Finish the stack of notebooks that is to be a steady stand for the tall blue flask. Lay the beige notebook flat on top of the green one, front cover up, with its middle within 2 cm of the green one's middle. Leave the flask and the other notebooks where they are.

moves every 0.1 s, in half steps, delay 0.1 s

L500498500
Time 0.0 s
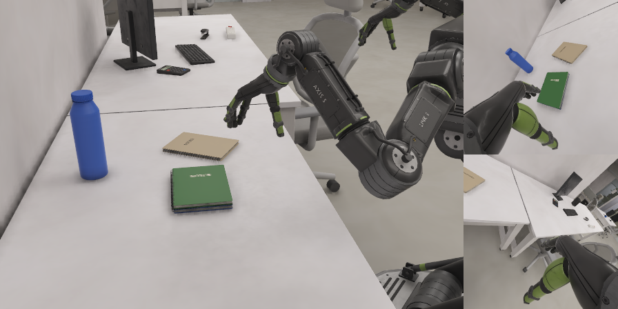C525 R621594668499600500421499561096t515488623i521606624m504606625r487607622l472604602e710576669 L511604506500600500579500439096t515512623i521394624m504394625r487393622l472396602e568604448

Lm500502500
Li498500500m500519499r500511501l500502501
R502498501 Li496500500m500544485r500542494l502524507
Li495500500m501555462r502563467l506554496
Lm502541456r503551448l507561468
Li498500500m502518469l505539455
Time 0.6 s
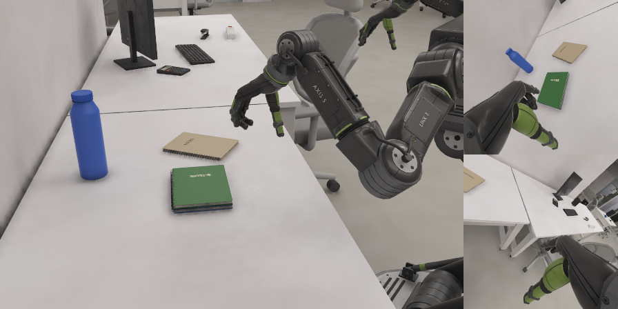C525 R621594668499600500421499561096t515488623i521606624m504606625r487607622l472604602e710576669 L511603506500600501579500439073t515512623i516395624m505452591r489457591l477450598e568604448

Lm501504487l501511465
Lm500501494l500499484
Lm500500495r500499495l500499494
Rt507504501i500503499m500501500 Ll501500497
Rt537527501i501509496m500509499r500504499
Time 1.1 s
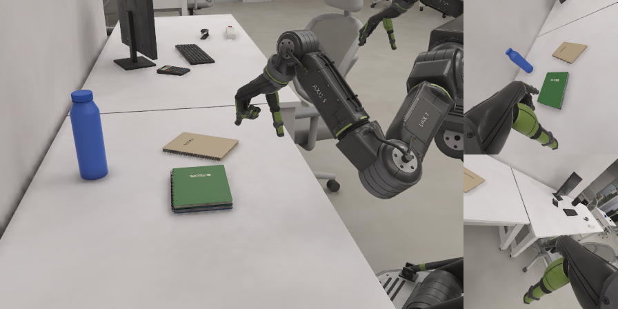C525 R621594668499600500421499561096t516489623i521606624m504606625r487607622l472604602e710576669 L511603506500600501579500439072t515512623i516395624m506456574r490460567l479461561e568604448

Rt558557487i503525486m500522495r499513495l497504497 Lr500500499
Rt550582467i505530479m500539482r497528485l494509493
Rt510588453i505530475m500535479r496531480l490516486
Rt486561464i503516485r496521484l491516485
Rt479531482i501505495l494508492
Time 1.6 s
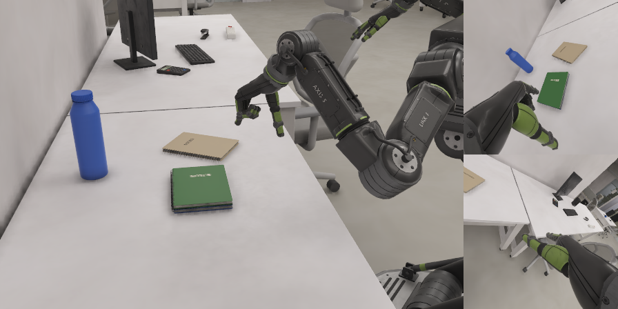C525 R621594668499600500421499561038t571592580i526641601m504650605r483640603l463617592e710576669 L511603506500600501579500439072t515512623i516395624m506456574r490460566l479461560e568604448

Rt489509496i499498502m501500500r499502498
Rt495495505i493473521m500479514r500489509l499499500
Rt492479512i490441528m500426518r503447521l502477512
Rt482465511i492420520m501400483r506409497l510438505
Rt471456501i497438506m502421455r507415458l515425476
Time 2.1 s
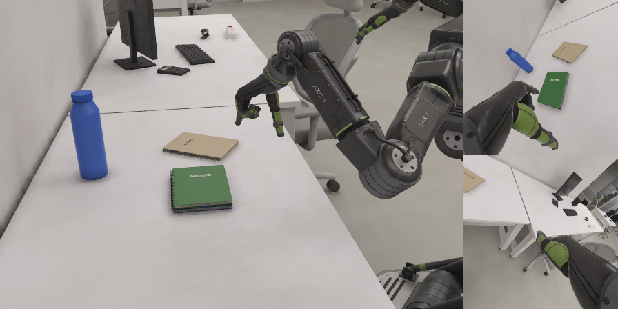C525 R621594668499600500421499561000t550582588i516586628m504578620r486587620l466590605e710576669 L511603506500600501579500439072t515512623i516395624m506456574r490460566l479461560e568604448

Rt471463493m502466455r504453448l512448458
Rr502489467l507483464
Rt492490498i500497499m500499494l503499484
Rt497496498i500495499r500500496l501501494 Lt500499500i500501500
R490500497r500500498 L498498506t500489501i500511501
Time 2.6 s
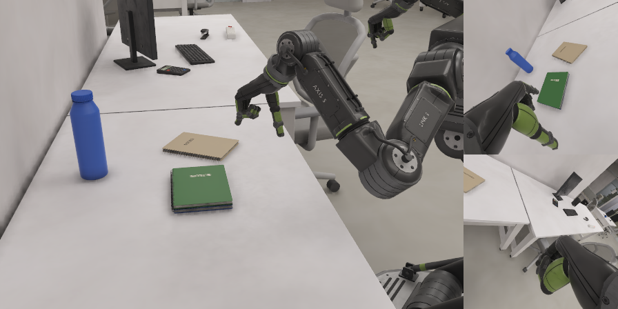C525 R621594668499600500421499561000t523546582i516552626m506544574r490540567l477539560e710576669 L511603506500600501579500439071t515512623i516395624m506456574r490460566l479461560e568604448

R475500493500498503500i501496499 L493500515501498498500t500485504i500514504m500500499r500500499l500500499
R450500487500496507500 L482500529504498498500t500492501i500507501m500500501
R425502480500492510500 L474498543507496498500t500487501i500513501m500500499r500500499
R408502475501492511500 L468496551508494496500t501475499i501526499m500500497r500500497l500500498
R402502473501492511500 L467496556508494496500t502461495i503538494l501500497
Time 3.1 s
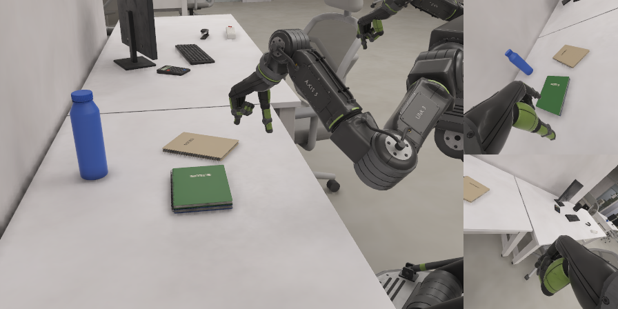C525 R605594664493600500418494557000t522544580i517548625m506544574r490540566l478539559e695579673 L506603515503600505581500441037t515490627i516419628m506456573r490460565l479461559e564596448

R401500472501492511500 L466496557508496496500t502469494i503529494m500500497r500500497
R401500472502490514500 L467496556507496498500t499516499i498482500m500500502r500500502l500500502
R401498472502490514500 L467494556507494498500t498536501i497462502m500500504r500500502
R404500471500492513500 L469492557510494497500
R404498471500492513500 L469492557510496497500r500500502e480396530
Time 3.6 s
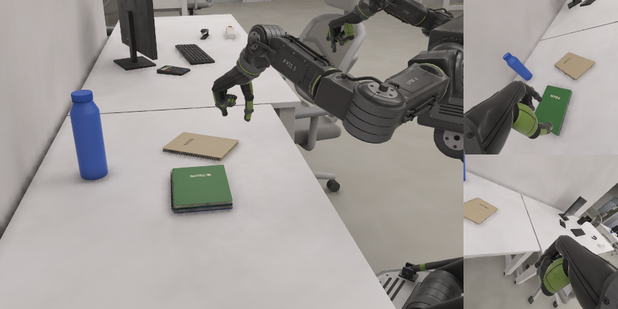C525 R577595656482598500415485550000t522544580i517548625m506544574r490540566l478539559e670582675 L497603531507599511584500445049t515496625i515409626m506456574r490460565l479461559e557569451

R404500471502492514500 L469492557508496499500e476414542
R402500473502492514500 L468492558508494499500
R402500473502492514500 L469492557510494497500
R404500471502492514500 L469492560510496497500
R405502473502492514500 L471494558510496497500
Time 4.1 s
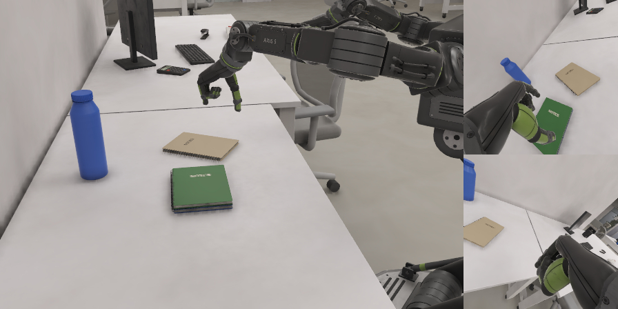C525 R549595648472596499413475543000t522544580i517548625m506544574r490540566l478539559e649584670 L488602546510598518586501449056t515502624i515405625m506456575r490460566l479461559e550550464

R405502473502490514500 L469494557510494497500
R404504474502490514500 L469496557508494496500
R402504473502490514500 L471496558508494496500
R402506473501490516500 L469498557510494497500
R405510473501490516500 L470500555510494497500
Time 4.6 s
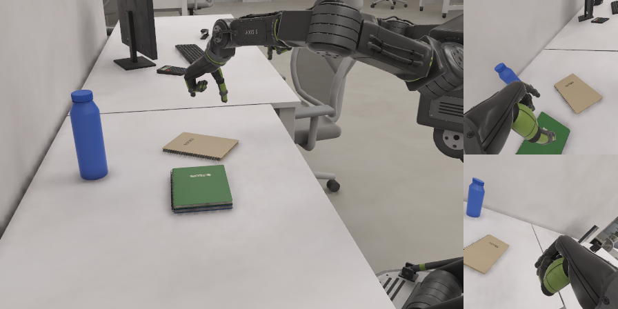C525 R522596640461592497413465535000t522544580i517548625m506544574r490540566l478539559e631586659 L479602562513596526588501453056t515502624i515405625m506456575r490460566l479461559e543546480

R407514474501490516500 L471502554510494497500
R405518475501490518500 L470504555510494497500
R407524477503490520500 L470508552509494495500
R414528477501488518500 L474512551509492495500
R427530480502488517500 L478516541511492496500
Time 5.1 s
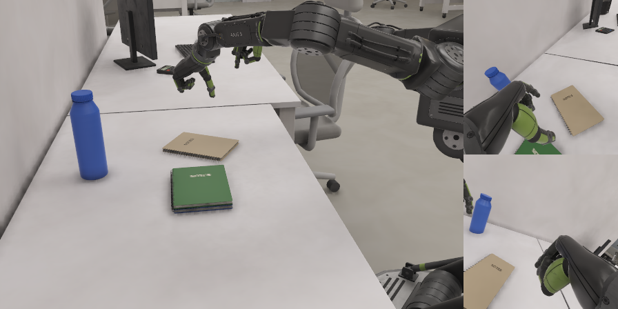C525 R495602632449586493416452525000t522544580i517548625m506544574r490540566l478539559e615587644 L470604577516592535591500459056t515502624i515405625m506456575r490460566l479461559e537549495

R447526487501492516500 L484514531510494497500
R468520493500494513500e478496466 L491510518507496498500
R487510500e488490483 L499504512
R499500504e495496491
Re496498495 L504496501
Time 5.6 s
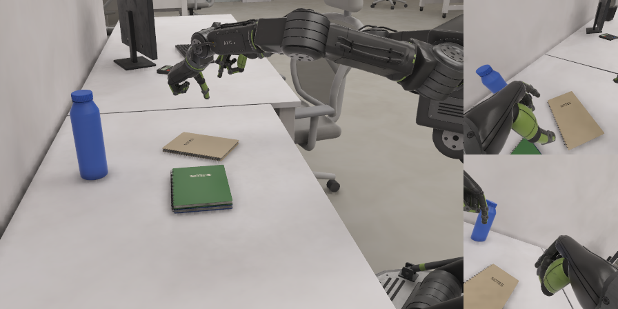C525 R486607630443581490419445521000t522544580i517548625m506544574r490540566l478539559e610587636 L467607583517590540592500461056t515502624i515405625m506456575r490460566l479461559e535552500

hold
hold
hold
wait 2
R508496499 L507494500
hold
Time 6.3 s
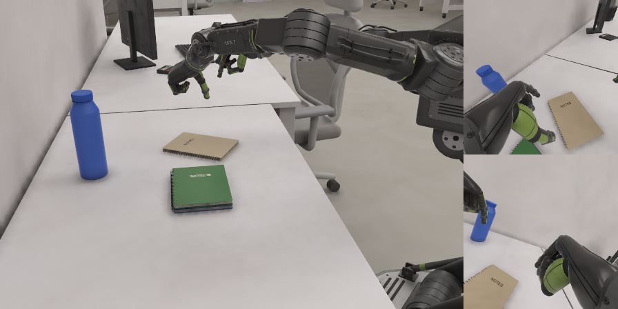C525 R486607630443581491419445521000t522544580i517548625m506544574r490540566l478539559e610587636 L467607582517590540592500461056t515502624i515405625m506456575r490460566l479461559e536552500

hold
hold
hold
R504504498 L504502501
R506514499e498516496 L504514501e499518504
R506526499e498532496 L503528500e499534504
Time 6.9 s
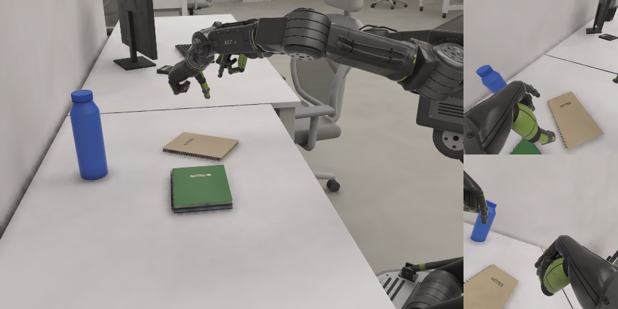C525 R487608630443581491419445521000t522544580i517548625m506544574r490540566l478539559e610588637 L468607582517590540592500461056t515502624i515405625m506456575r490460566l479461559e536553500

R504538501e498542496 L503538500e498546503
R504546498e498544496 L503546500e498548503
R504550498e498546496 L503548500e498548503
R504544501e498544496 L504544501e498546503
R504534501e498538496 L504534501e499542502
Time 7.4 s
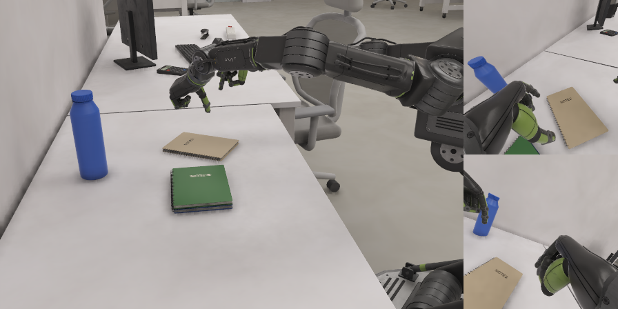C525 R487620630443582491419446521000t522544580i517548625m506544574r490540566l478539559e610600636 L468620582517590540592500461056t515502624i515405625m506456575r490460566l479461559e535565500

R504534501e498536496 L504534501e499542502
R503534500e498536496 L503534500e499540502
R503532500e498536496 L503532500e500540503
R504536498e498540499 L503536500e500544503
R506542499e498546499 L504540501e499548502
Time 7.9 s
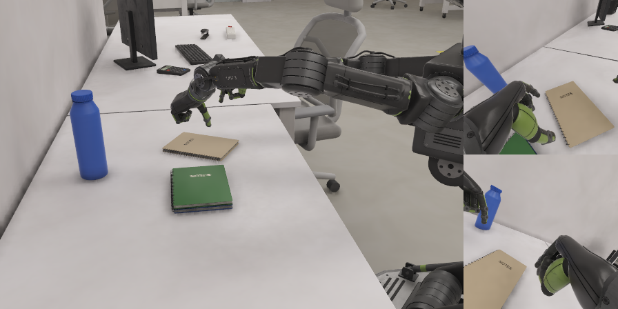C525 R487630630443581491419445521000t522544580i517548625m506544574r490540566l478539559e610610636 L468630582517590540592500461056t515502624i515405625m506456575r490460566l479461559e535575500

R504542501e500546497 L504542501e499548502
R503538500e498542496 L503540500e499546502
R503540500e498542496 L503540500e499546502
R503540500e500542497 L503538500e499546502
R503534500e498540499 L502532501e500544503
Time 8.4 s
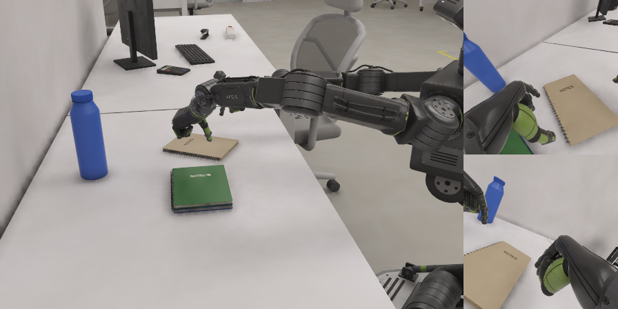C525 R487642630443581491419445521000t522544580i517548625m506544574r490540566l478539559e610622636 L468642582517590540592500461056t515502624i515405625m506456575r490460566l479461559e535588500

R504520498e498532499 L502520501e500534503
R506508499 L504508501
R504500501
hold
hold
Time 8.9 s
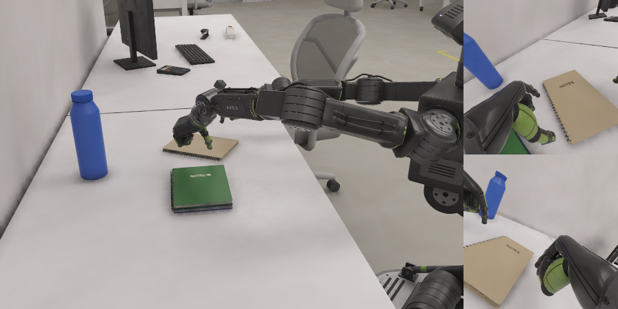C525 R487646630443581491419445521000t522544580i517548625m506544574r490540566l478539559e610626637 L468646582517590540592500461056t515502624i515405625m506456575r490460566l479461559e536591500

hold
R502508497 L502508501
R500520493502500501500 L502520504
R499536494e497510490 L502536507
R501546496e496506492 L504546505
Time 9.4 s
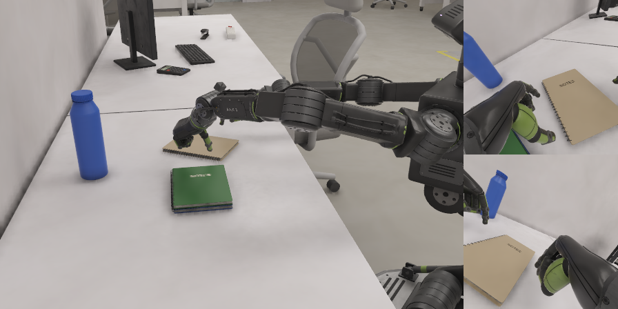C525 R486650629443581491419445521000t522544580i517548625m506544574r490540566l478539559e610628636 L468650583517590540592500461056t515502624i515405625m506456575r490460566l479461559e535594501

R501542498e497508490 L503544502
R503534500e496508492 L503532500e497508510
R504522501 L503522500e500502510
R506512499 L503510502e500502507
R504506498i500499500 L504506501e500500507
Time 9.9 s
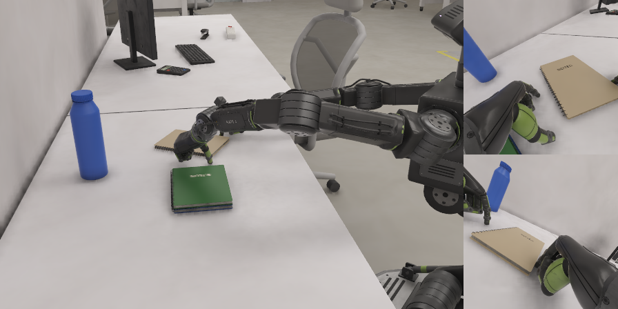C525 R486660629442581491419445521000t522544580i517548625m506544574r490540566l478539559e610630634 L468659583517590540592500462056t515502624i515405625m506456575r490460566l479461559e534595503

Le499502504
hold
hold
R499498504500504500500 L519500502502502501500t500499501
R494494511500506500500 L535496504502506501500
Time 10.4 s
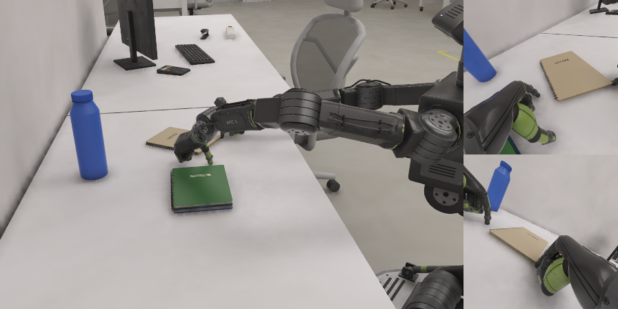C525 R486660629442581491419445521000t522544580i517548624m506544574r490540566l478539559e609630634 L468659583517590540592500461056t515501624i515405625m506456575r490460566l479461559e534595502

R491496511500508500500 L537496508499508502500
R490496507500508500500i499501500 L530498513499508502500t499500500
R491496498 L523498515
R496496492i499502501 L516498515
R499496489 L512498514
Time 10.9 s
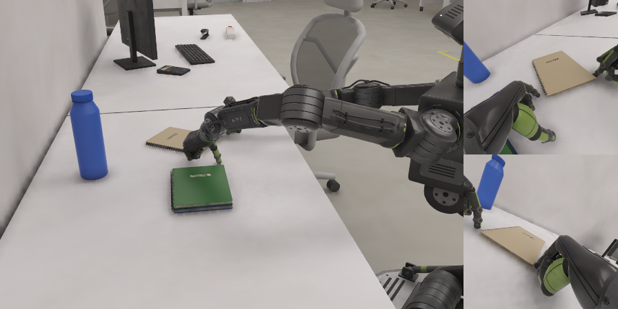C525 R483660631442581494420445525000t521544580i518546624m506544574r490540566l478539559e606629628 L475659586519590539590500456055t515501625i515405625m506456575r490460566l479461559e535592502

R502498491 L509498512
R509496495i499502501 L512498504
R519498495i499501500 L520498503
R532498494i499501500 L533496503500502500500
R545498494 L546496502t500501499i502502501
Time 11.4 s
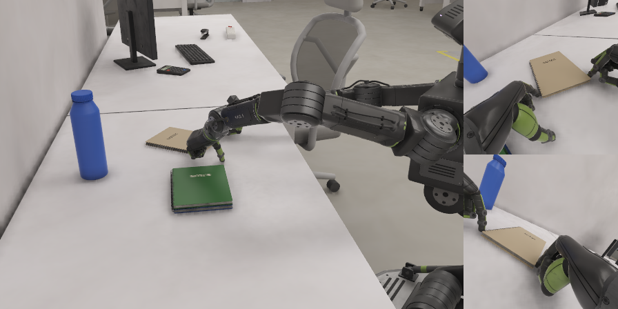C525 R485660629442581495420445525000t522544580i517548624m506544574r490540566l478539559e609631634 L478659587519590539590500457056t515501625i514404625m506456575r490460566l479461559e536588502

R555498494i499503501 L559496502502502501500
R563498493 L567496501
R566498493 L569496502i503503501
R564498491i499500500 L568496504t500500501e525452517
R552498492i500499500 L558496504e522464514
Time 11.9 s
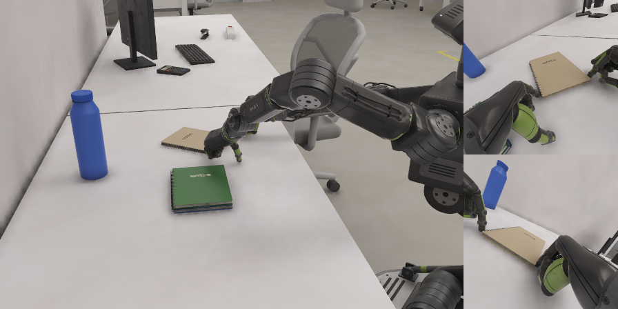C525 R500660629442581495421445526000t522544580i517550625m506544574r490540566l478539559e622638649 L493659587518590539590501457056t515502624i514405625m506456575r490460566l479461559e543574505

R539498492 L546496502501504498500
R533498493i500498499 L540496503i503501501e508486499
R530498493 L538498504i504501501e501496488
R528498494 L535498504i504501500
R518498496i500496499 L521498499501502498500
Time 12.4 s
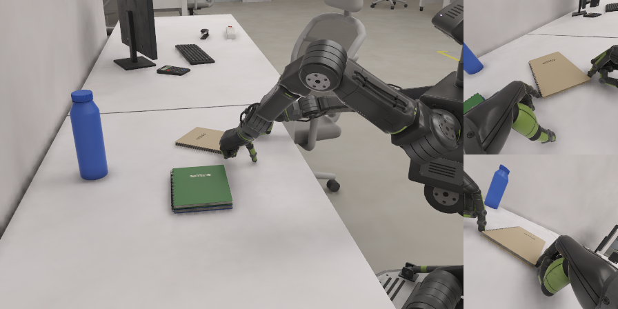C525 R510660629442581495421445526000t522544580i517549625m506544574r490540566l478539559e629640654 L502659586518590539590501457055t515502625i514406626m506456575r490460566l479461559e545571502

R510498500i500497499 L508496493
R509498512 L500498490
R508498519i500499500 L492498484i502500500e507490508
R501498521502498501500i500501500 L480498490i499499500e491520483
R494500518503492502500 L470496502i497499500e474548465
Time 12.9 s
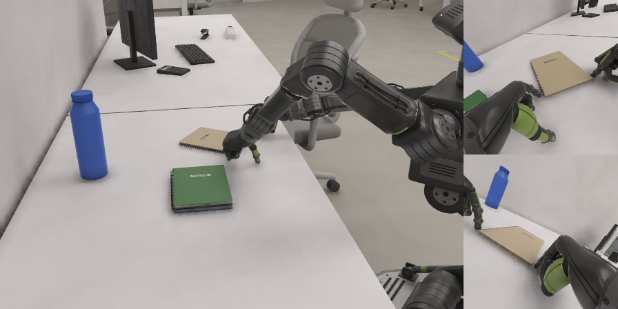C525 R512660631442581494420445525000t521544580i518546624m506544574r490540566l478539559e631639656 L502659583519590539590500456055t515502625i518406626m506456575r490460566l479461559e546571502

R482500517506488505500 L457502513500500500500e466564469
R473498519508484506500i499503501 L443498525e465566490
R468500518508482506500i499504502 L440498529e468562508
R468500518508484506500 L440496529e474556518
R472500514506484505500i499502501 L447498527e479546527
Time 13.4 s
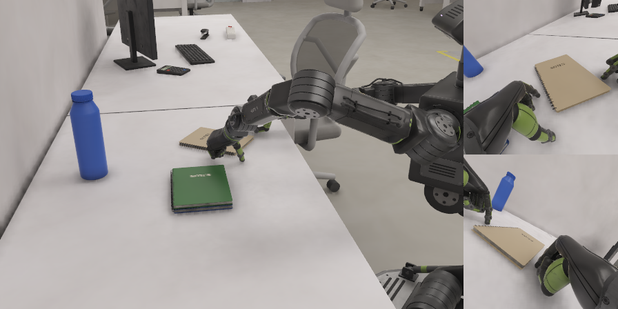C525 R505660636439579491421440511000t522544580i517549625m506544574r490540566l478539559e627633655 L489659589520590539590499456056t515502625i515405626m506456575r490460566l479461559e537588500

R476496515506486505500 L455498523500498503500e484538528
R483496512504490505500i500499499 L465496519e489528524
R488496509502494504500i500497499 L477498510
L491498505
Ri500501500
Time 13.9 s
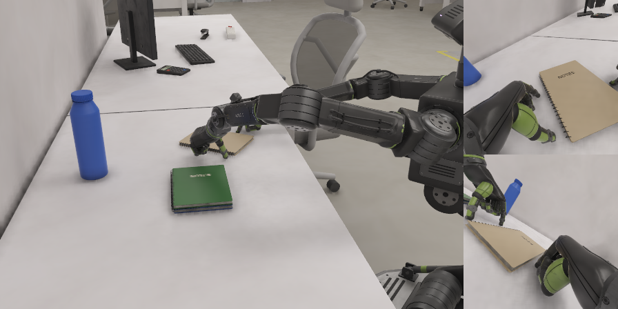C525 R499660638437577489422437501000t522544580i517547624m506544574r490540566l478539559e622625652 L478659594519590539590500456056t515502625i515405626m506456575r490460566l479461559e534594505

hold
Lt499498499
hold
Ri499502501
R502498501i499503501
L500498503
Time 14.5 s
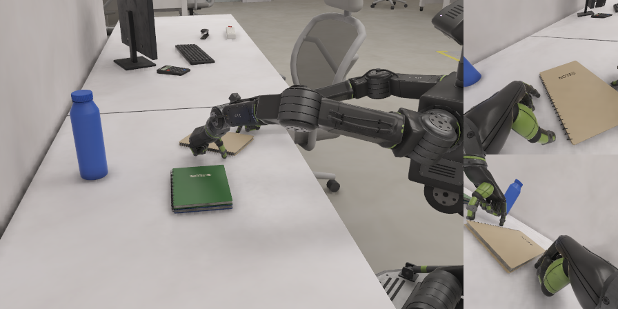C525 R499660638437577489422437501000t521544580i517546624m506544574r490540566l478539559e622625652 L478659594519590540590500456055t515501624i515405626m506456575r490460566l479461559e534594505

Ri499503501
hold
L503498500t500499501
Ri499500500
R500498497i500499500 L502498501
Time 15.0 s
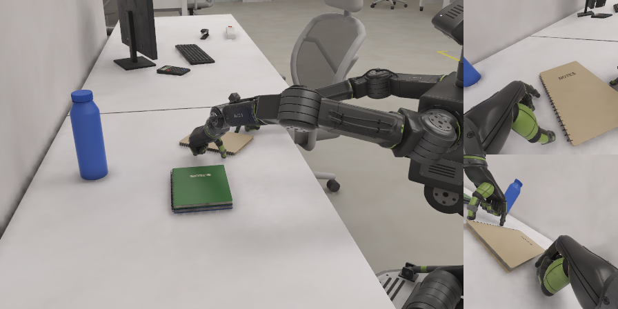C525 R499660639437577489422437501000t522544580i517550625m506544574r490540566l478539559e622625652 L478659594519590540590500456055t515501624i515405626m506456575r490460566l479461559e534594505

R494500495i500498500 L498502509e499500517
R489500491 L499504514e497502523
R490500490 L503504515e500498520
R494500488 L506504515
R495502486 L509504514
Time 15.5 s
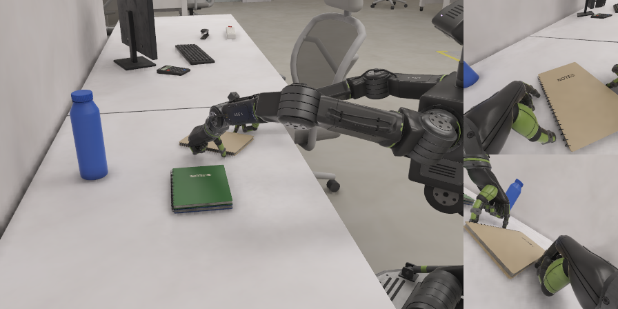C525 R497660636437577489422437501000t522544580i517547624m506544574r490540566l478539559e620625649 L478659597519590540590500456057t515502624i515405626m506456575r490460566l479461559e534593509

R496500489 L510504513
R497500490 L509504512
R500500490 Lt501497500
R500502490i500503501 L507504508
hold
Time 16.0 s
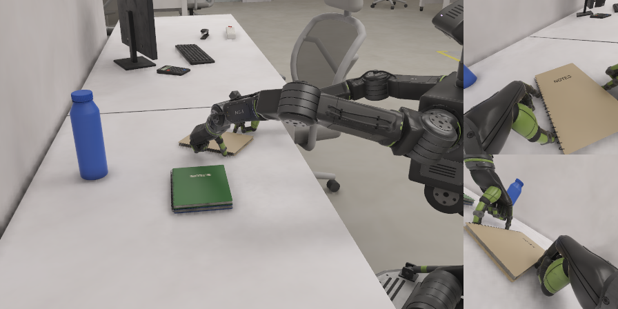C525 R496660635437577489422437501000t522544580i517546624m506544574r490540566l478539559e619625649 L479659598519590539590500456057t512503624i514405625m506456575r490460566l479461559e535593510

Lt504496501i502500500
R500502490500498500500
R499502489i499504501 Lt505496501
R498502486 L507504510t505495501
R497502485 L507504513t506495501i503500500
R496502482 L509504514
R496500482 L509502514502502501500t507495501
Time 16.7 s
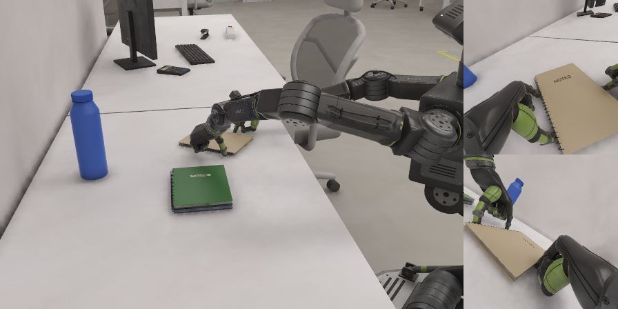C525 R496660635437577490422437501000t521544580i518545624m506544574r490540566l478539559e619625648 L479659599519590539590500457057t512503624i514405625m506456575r490460566l479461559e535593511

R497496480 L509498514t508494502
R497486480 L510490513i504500501
R497472480i499506502 L510476513t509494501
R497458480 L510460513i505500501
R500450480 L510446513t509498501i504502501
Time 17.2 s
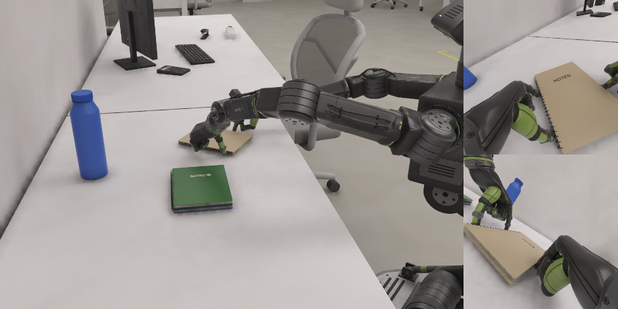C525 R495656636438578491422438501000t521544580i518545623m506544574r490540566l478539559e619622649 L479656599519590538590499456055t512500624i514403625m506456575r490460566l479461559e535591510

R503448480i499508502 L510446513t505496501i502507501m500500499r500500499
R502458481i498509503 L510454513t504495501i502509501m500500497r500500497l500500497
R499470482 L510468513t504493501i502509501l501500497
R499484482 Lm500500497r500500497
Ri498510503 Lt505496500i503505501m500500497r500500497l501499497
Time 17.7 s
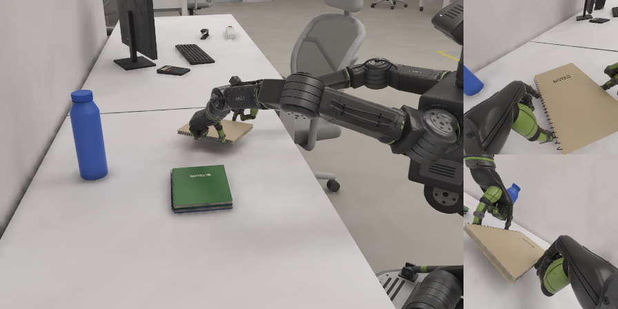C525 R495648635438578490422438501000t521544580i518545624m506544574r490540566l478539559e619615649 L479648599519590539590500456053t509499624i512407625m506456572r491460563l479461557e536588509

R501492483i498511503 Lt505498500i503503501m500500497
Lm500500497r499499498l500499499
R500494480i498511503 L511490509t506500501i504501501m500500499
R499494474 L512492501m500500501r500499501l500500501
R498494463 L512492491503500500500t506501501m500500502r500500502l500500502
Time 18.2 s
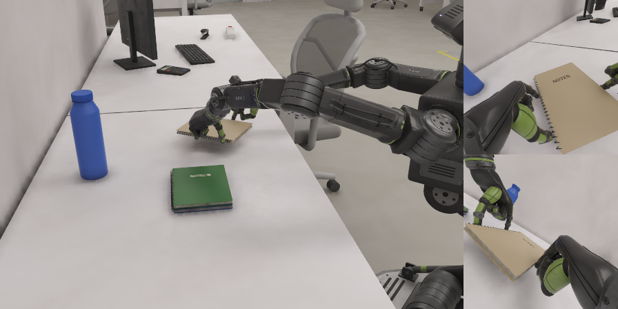C525 R495648634438578490422438501000t522544580i517548625m506544574r490540566l478539559e619615649 L479648598519590539590500457053t509499624i511405625m506456568r490459561l479460555e536588508

R496494446499494502500 L513492477503498500500m500500503r500500502l500501502
R495494431499490502500 L515490461502498501500i504501501r500500502
R493494414498490503500 L516492447502496501500i504502501l500500501
R494494400498488503500 L516492434503496500500t506499500i504503501
R494494392499488502500 L516492427503496500500t506497500i504506501m500500499r500500499
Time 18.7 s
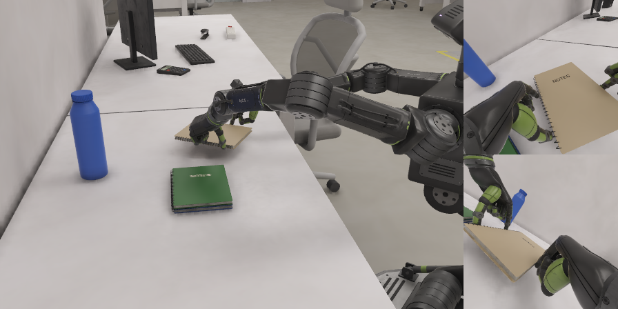C525 R494648620438578488422438497000t522544580i517548624m506544574r490540566l478539559e616620646 L479648583516590539592500462053t509498624i511405625m506456571r490459564l478460557e539584496

R492492388499488502500 L515492421503494500500t506497501m500500498r500500498l501500498
R492494386496486502500 L516492419503494500500t506499501i504505501m500500497r500500497
R494494387496486502500i499509502 L516492419503496500500t507500501i504503501m500500499
R494492387496486502500 L516492419503496500500r499500500
R493492384498486503500i498511503 L515492418501494498500t507501500m500500501r500500501l500500501
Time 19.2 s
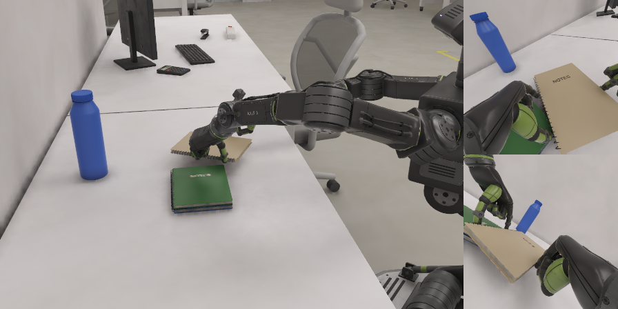C525 R492648596440578483422438491000t522544580i518546624m506544574r490540566l478539559e610623637 L480648558513590541595500469052t508498624i511405625m506456569r490459561l479460555e546586474

R493492384498486503500 L515492418501494498500i504502501m500500502r500500502e533528427
R496494386496486502500 L514494420503496500500t507502501l500500502e535538428
R497496389496488502500 L514498423502496501500m500500502e534556430
R497500399498488503500 L516504434502496501500i504502501r500500501e532562439
R498506418 L514512453503498500500r500500501e524558455
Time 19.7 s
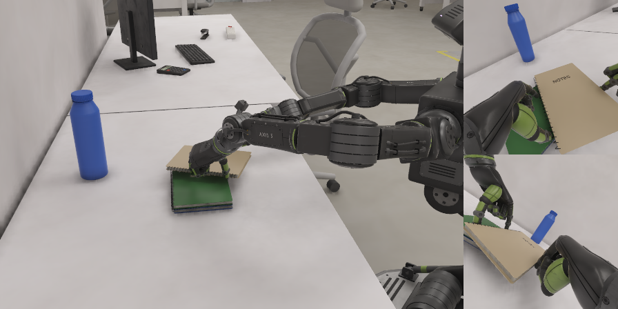C525 R490649573441578479423438485000t522544580i518546624m506544574r490540566l478539559e604625624 L481648534509591541597500477053t507498625i511405625m506456572r490459563l479460557e555597455

R502512438497492500500 L513516477t508499500i504504501e512550474
R504512458i498513503 L511514499503502500500t507496501i504508502m500500498r500500499l500500499e504534488
R505506471496494502500 L511510509m500500497r500500497l500500498
R505500474i498514504 Lt508498501i504507502m500500497
Ri498515504 Lt508499500i504506501m500500497r500499497l501499498
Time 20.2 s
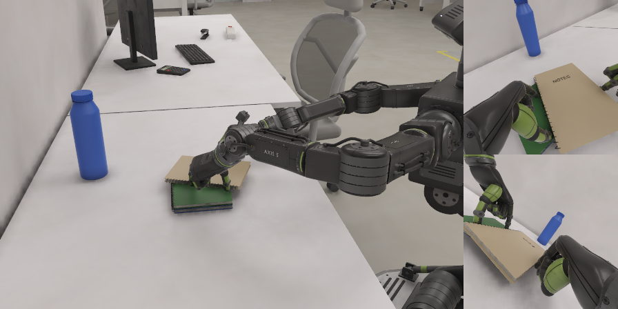C525 R489653568441578478423438484000t522544580i518546624m506544574r490540566l478539559e603627621 L481652529509590542598500479052t507497624i511404625m506456569r490459562l478460556e557605452

L510500513503504500500t508498500i504507501
Ri498515504 Lt507499501i504506501
Lt507500501i504505501
Ri498515504 L510500513t507501501i504504501m500500501r500500501
L510504513m500500502r500501502l500501501
R507494475 L511504511t507502500i504503501m500500503l500501502
R507494480i498515504 L511506506m500500503r500500502l500501502
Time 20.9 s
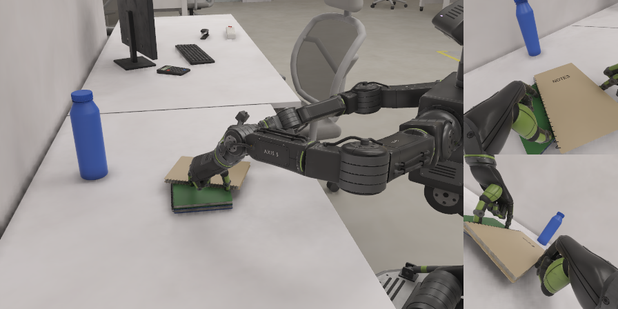C525 R489653568441578478423438484000t522544580i517548624m506544574r490540566l478539559e603628621 L481652529509590542598500479052t508497624i511404624m506456569r491459561l479460555e557604452

R507496485i498515503 L509508502
R507496490i498514503 L507508498t506504501i504502502m500500502r500500502l500500502
R507498498i499510502 L505508494t504506500i504500501m500500503
R506496505 L504506491t503507500i503499501m500500503r499500502l500500502e503550492
R507490513i500503500 L503500487t501513499i502493500r499500502e503568492
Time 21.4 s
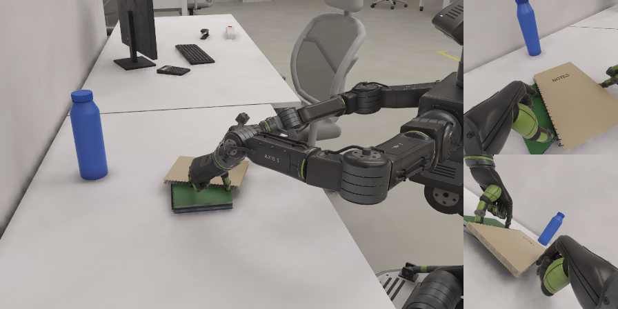C525 R490654569442577476424437483000t522544580i516558627m506544574r490540566l478539559e604628622 L481652527510590543597500478054t515499625i514403625m506456573r491459564l479461558e558612450

R509476522i500499500 L499486482t499515497i501490498r500500502e500570500
R512462534i501493499 L497470478t500510498i501493499
R516446555i501491498 L499456482t500503499i500497499
R521438571 L500454487t500499500i500501500
R524438584e529438558 L499456492e501484498
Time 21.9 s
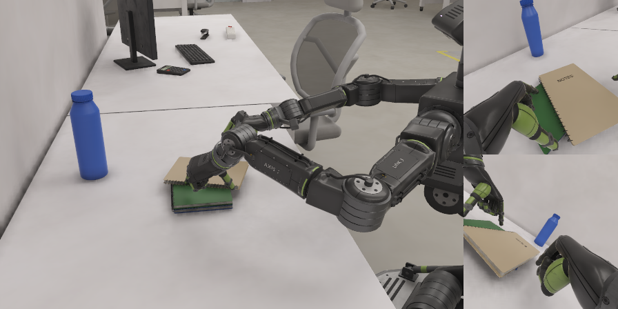C525 R493645578441577475424437483000t522544580i517551626m506544574r490540566l478539559e607618633 L480646522510590543597500477072t515514623i515396624m506456574r490459566l478461559e558620450

R526446591 L501464496e500470497
R525456595i500499500 L503476502
R527464599 L505484506
R529472600 L504486508
R528480595e526404495 L504492511
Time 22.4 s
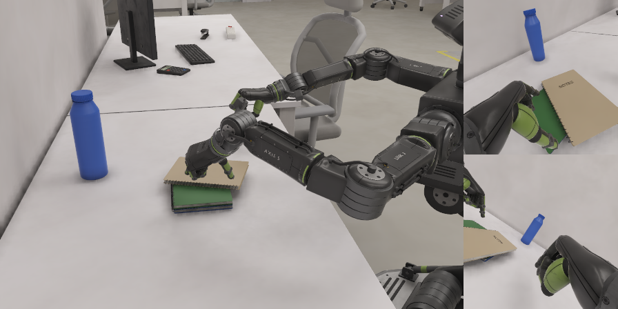C525 R499633603441577475425437483000t522544580i517548624m506544574r490540566l478539559e617597644 L480639522510590543597500477070t515512623i515399625m506456574r490459566l478461559e558614450

R524484581e519438495 L506496512e502472501
R517492556e513470500 L504498511e502478501
R511496529 L504496505
hold
hold
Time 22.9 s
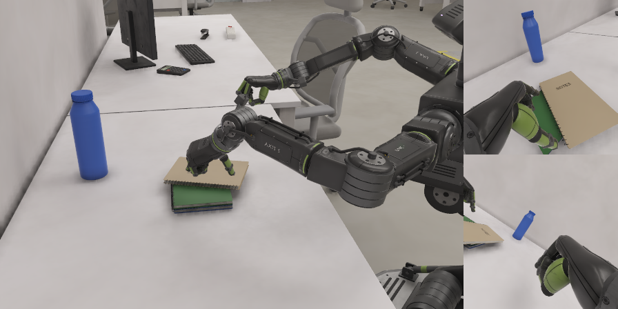C525 R503631619441577475424437483000t522544580i517547624m506544574r490540566l478539559e621588644 L481639524510590542597500477070t515512623i515399625m506456574r490459566l478461559e558610450

R501498498
hold
hold
hold
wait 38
L503496515494500501500
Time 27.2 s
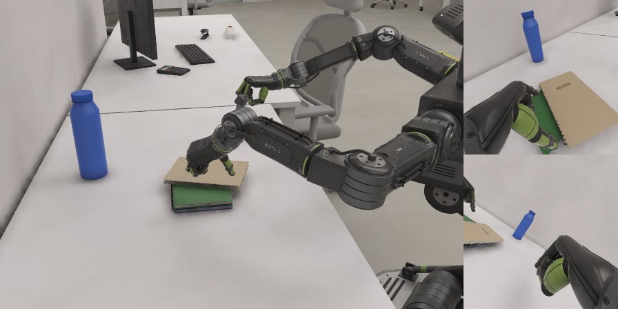C525 R503631619441577475424437483000t522544580i517547624m506544574r490540566l478539559e621588644 L481639524510590543597500477070t515512623i515398625m506456574r490459566l478461559e558610450

L506494535489498501500
L511492561481498505500
L514492581477500507500
L516492591475500506500
L516494591475498506500
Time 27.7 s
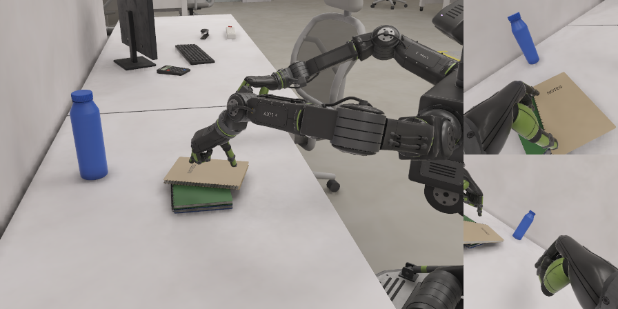C525 R503631619441577475424437483000t522544580i517547624m506544574r490540566l478539559e621588644 L483639540507596526598499478070t515512623i515398625m506456574r490459566l478461559e554583465

L514496587477498507500
L514496584478500506500
L513498578476500505500e479470597
L513502575475498506500e476492587
L512508573474498508500e474504586
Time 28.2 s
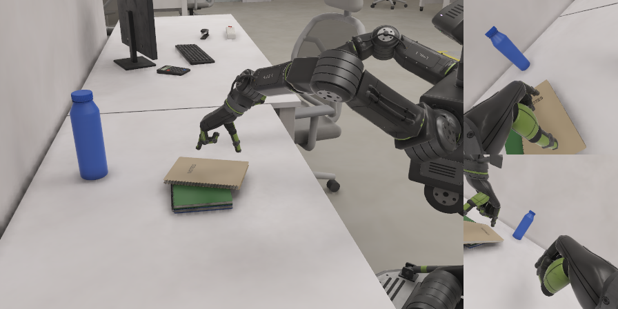C525 R503631619441577475424437483000t522544580i517547624m506544574r490540566l478539559e621588644 L486640561501600503598499479070t515512623i515398625m506456574r490459566l478461559e548570491

L513512565475498506500e477510583
L511520549478498506500e479518567
L508530532484500505500e479526547
L503532515490500503500e480530523
L500530503e480532503
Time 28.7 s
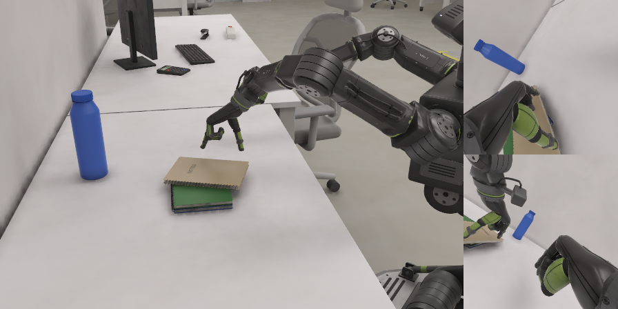C525 R503631619441577475424437483000t522544580i517547624m506544574r490540566l478539559e621588644 L488647572497599485598500480070t515512623i515398625m506456574r490459566l478461559e542575507

L501526496e486524495
L500522493
L498512486
L494502478
L492498474
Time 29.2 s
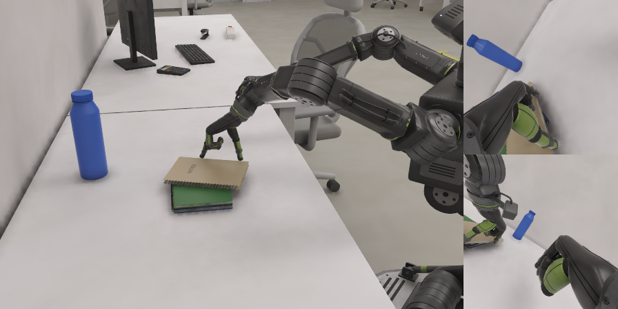C525 R503631619441577475424437483000t522544580i517547624m506544574r490540566l478539559e621588644 L486652569497599485598500481070t516512623i515398625m506456574r490459566l478461559e540579504

L492498474
L491496476i500496498
L491496476i500495498
L492498474i499494498
L492498474t498499500
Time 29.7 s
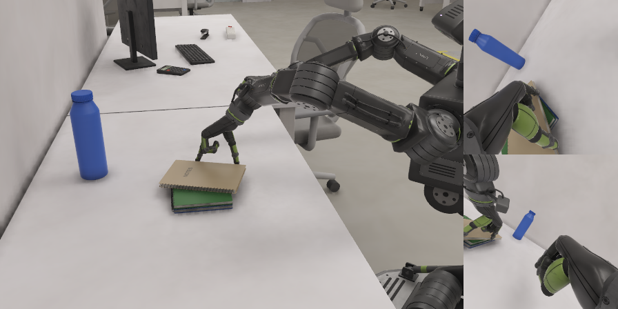C525 R503631619441577475424437483000t522544580i517547624m506544574r490540566l478539559e621588644 L484652563497599485598500481071t516512623i516397625m506456574r490459566l478461559e541580498

L491496476i499494498
L491496478
L497496485i500501500
L499498492i500502501
L501498496t500499500
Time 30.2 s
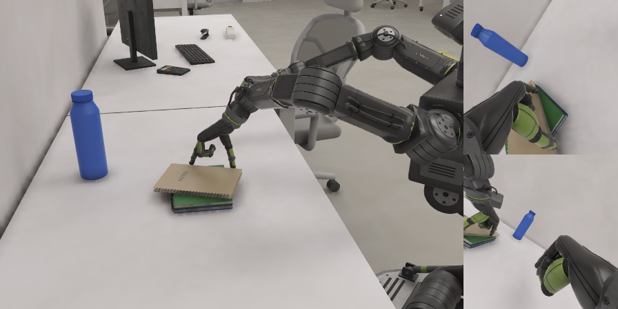C525 R503631619441577475424437483000t522544580i517547624m506544574r490540566l478539559e621588644 L482652558497599485598500480072t515512623i515393623m506456574r490459566l478461559e541580494

Lt500497500i500502501
Lt500496501
Li500502501
Li499502501
hold
hold
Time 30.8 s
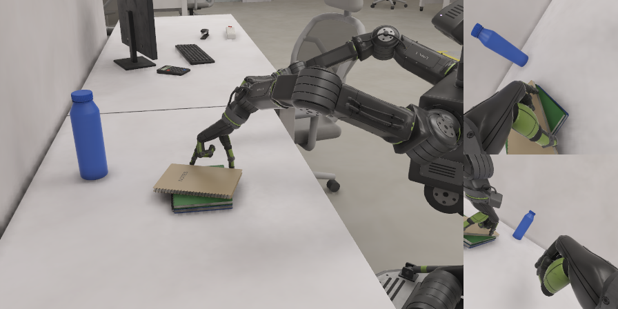C525 R503631619441577475424437483000t522544580i517547624m506544574r490540566l478539559e621588644 L481652558497599485598500480068t516508623i516395624m506456574r490459566l478461559e541580494

L505496506t499501500
L509496517t500503500
L512478524t500504499i500498499
L510452523
L508428516i500497499
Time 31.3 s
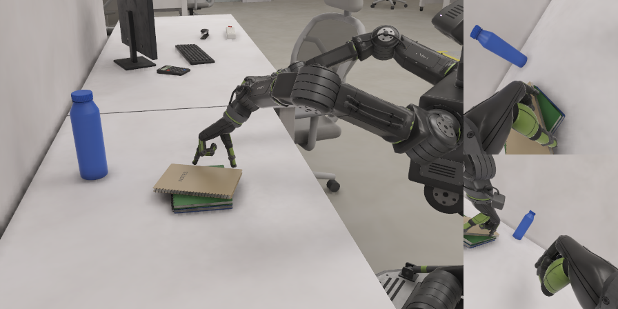C525 R503631619442577475424437483000t522544580i517547624m506544574r490540566l478539559e621588644 L483649561497599485598500481069t515511623i515398625m506456574r490459566l478461559e542578497

L507420510t500501500
L505422506
L504430505
L502444504
L503462502
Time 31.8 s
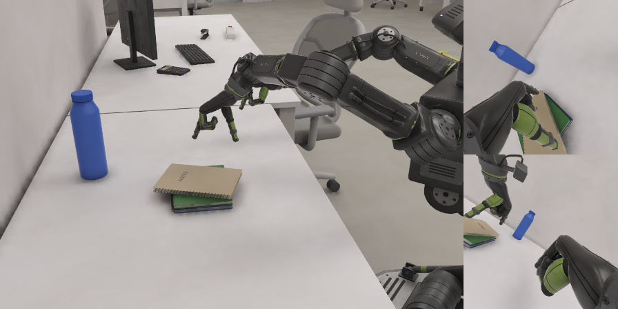C525 R503631619441577475424437483000t522544580i517547624m506544574r490540566l478539559e621588644 L484630563497599485598500480072t515512623i515395624m506456574r490459566l478461559e545572498

L504478501
hold
hold
L502498501
hold
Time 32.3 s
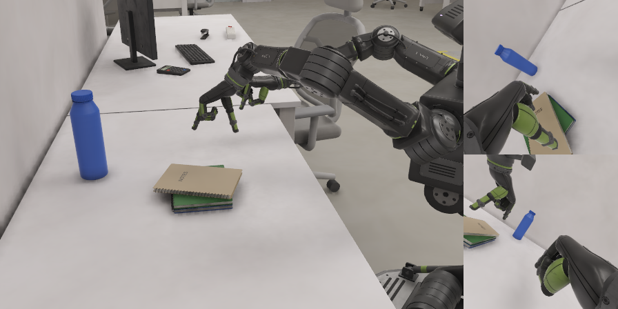C525 R503631619441577475424437483000t522544580i517547624m506544574r490540566l478539559e621588644 L484627563497599485598500480072t515512623i515395624m506456574r490459566l478461559e546571498

hold
hold
hold
hold
hold
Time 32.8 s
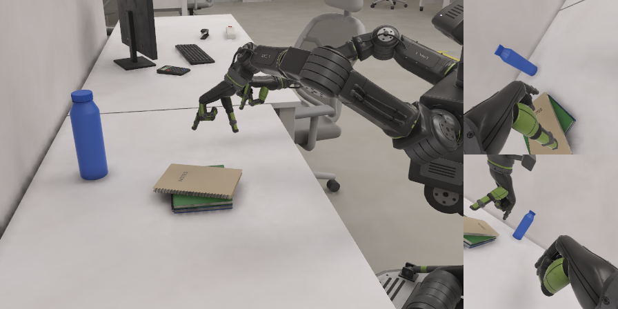C525 R503631619441577475424437483000t522544580i517547624m506544574r490540566l478539559e621588644 L484627563497599485598500480072t515512623i515395624m506456574r490459566l478461559e546571498

done
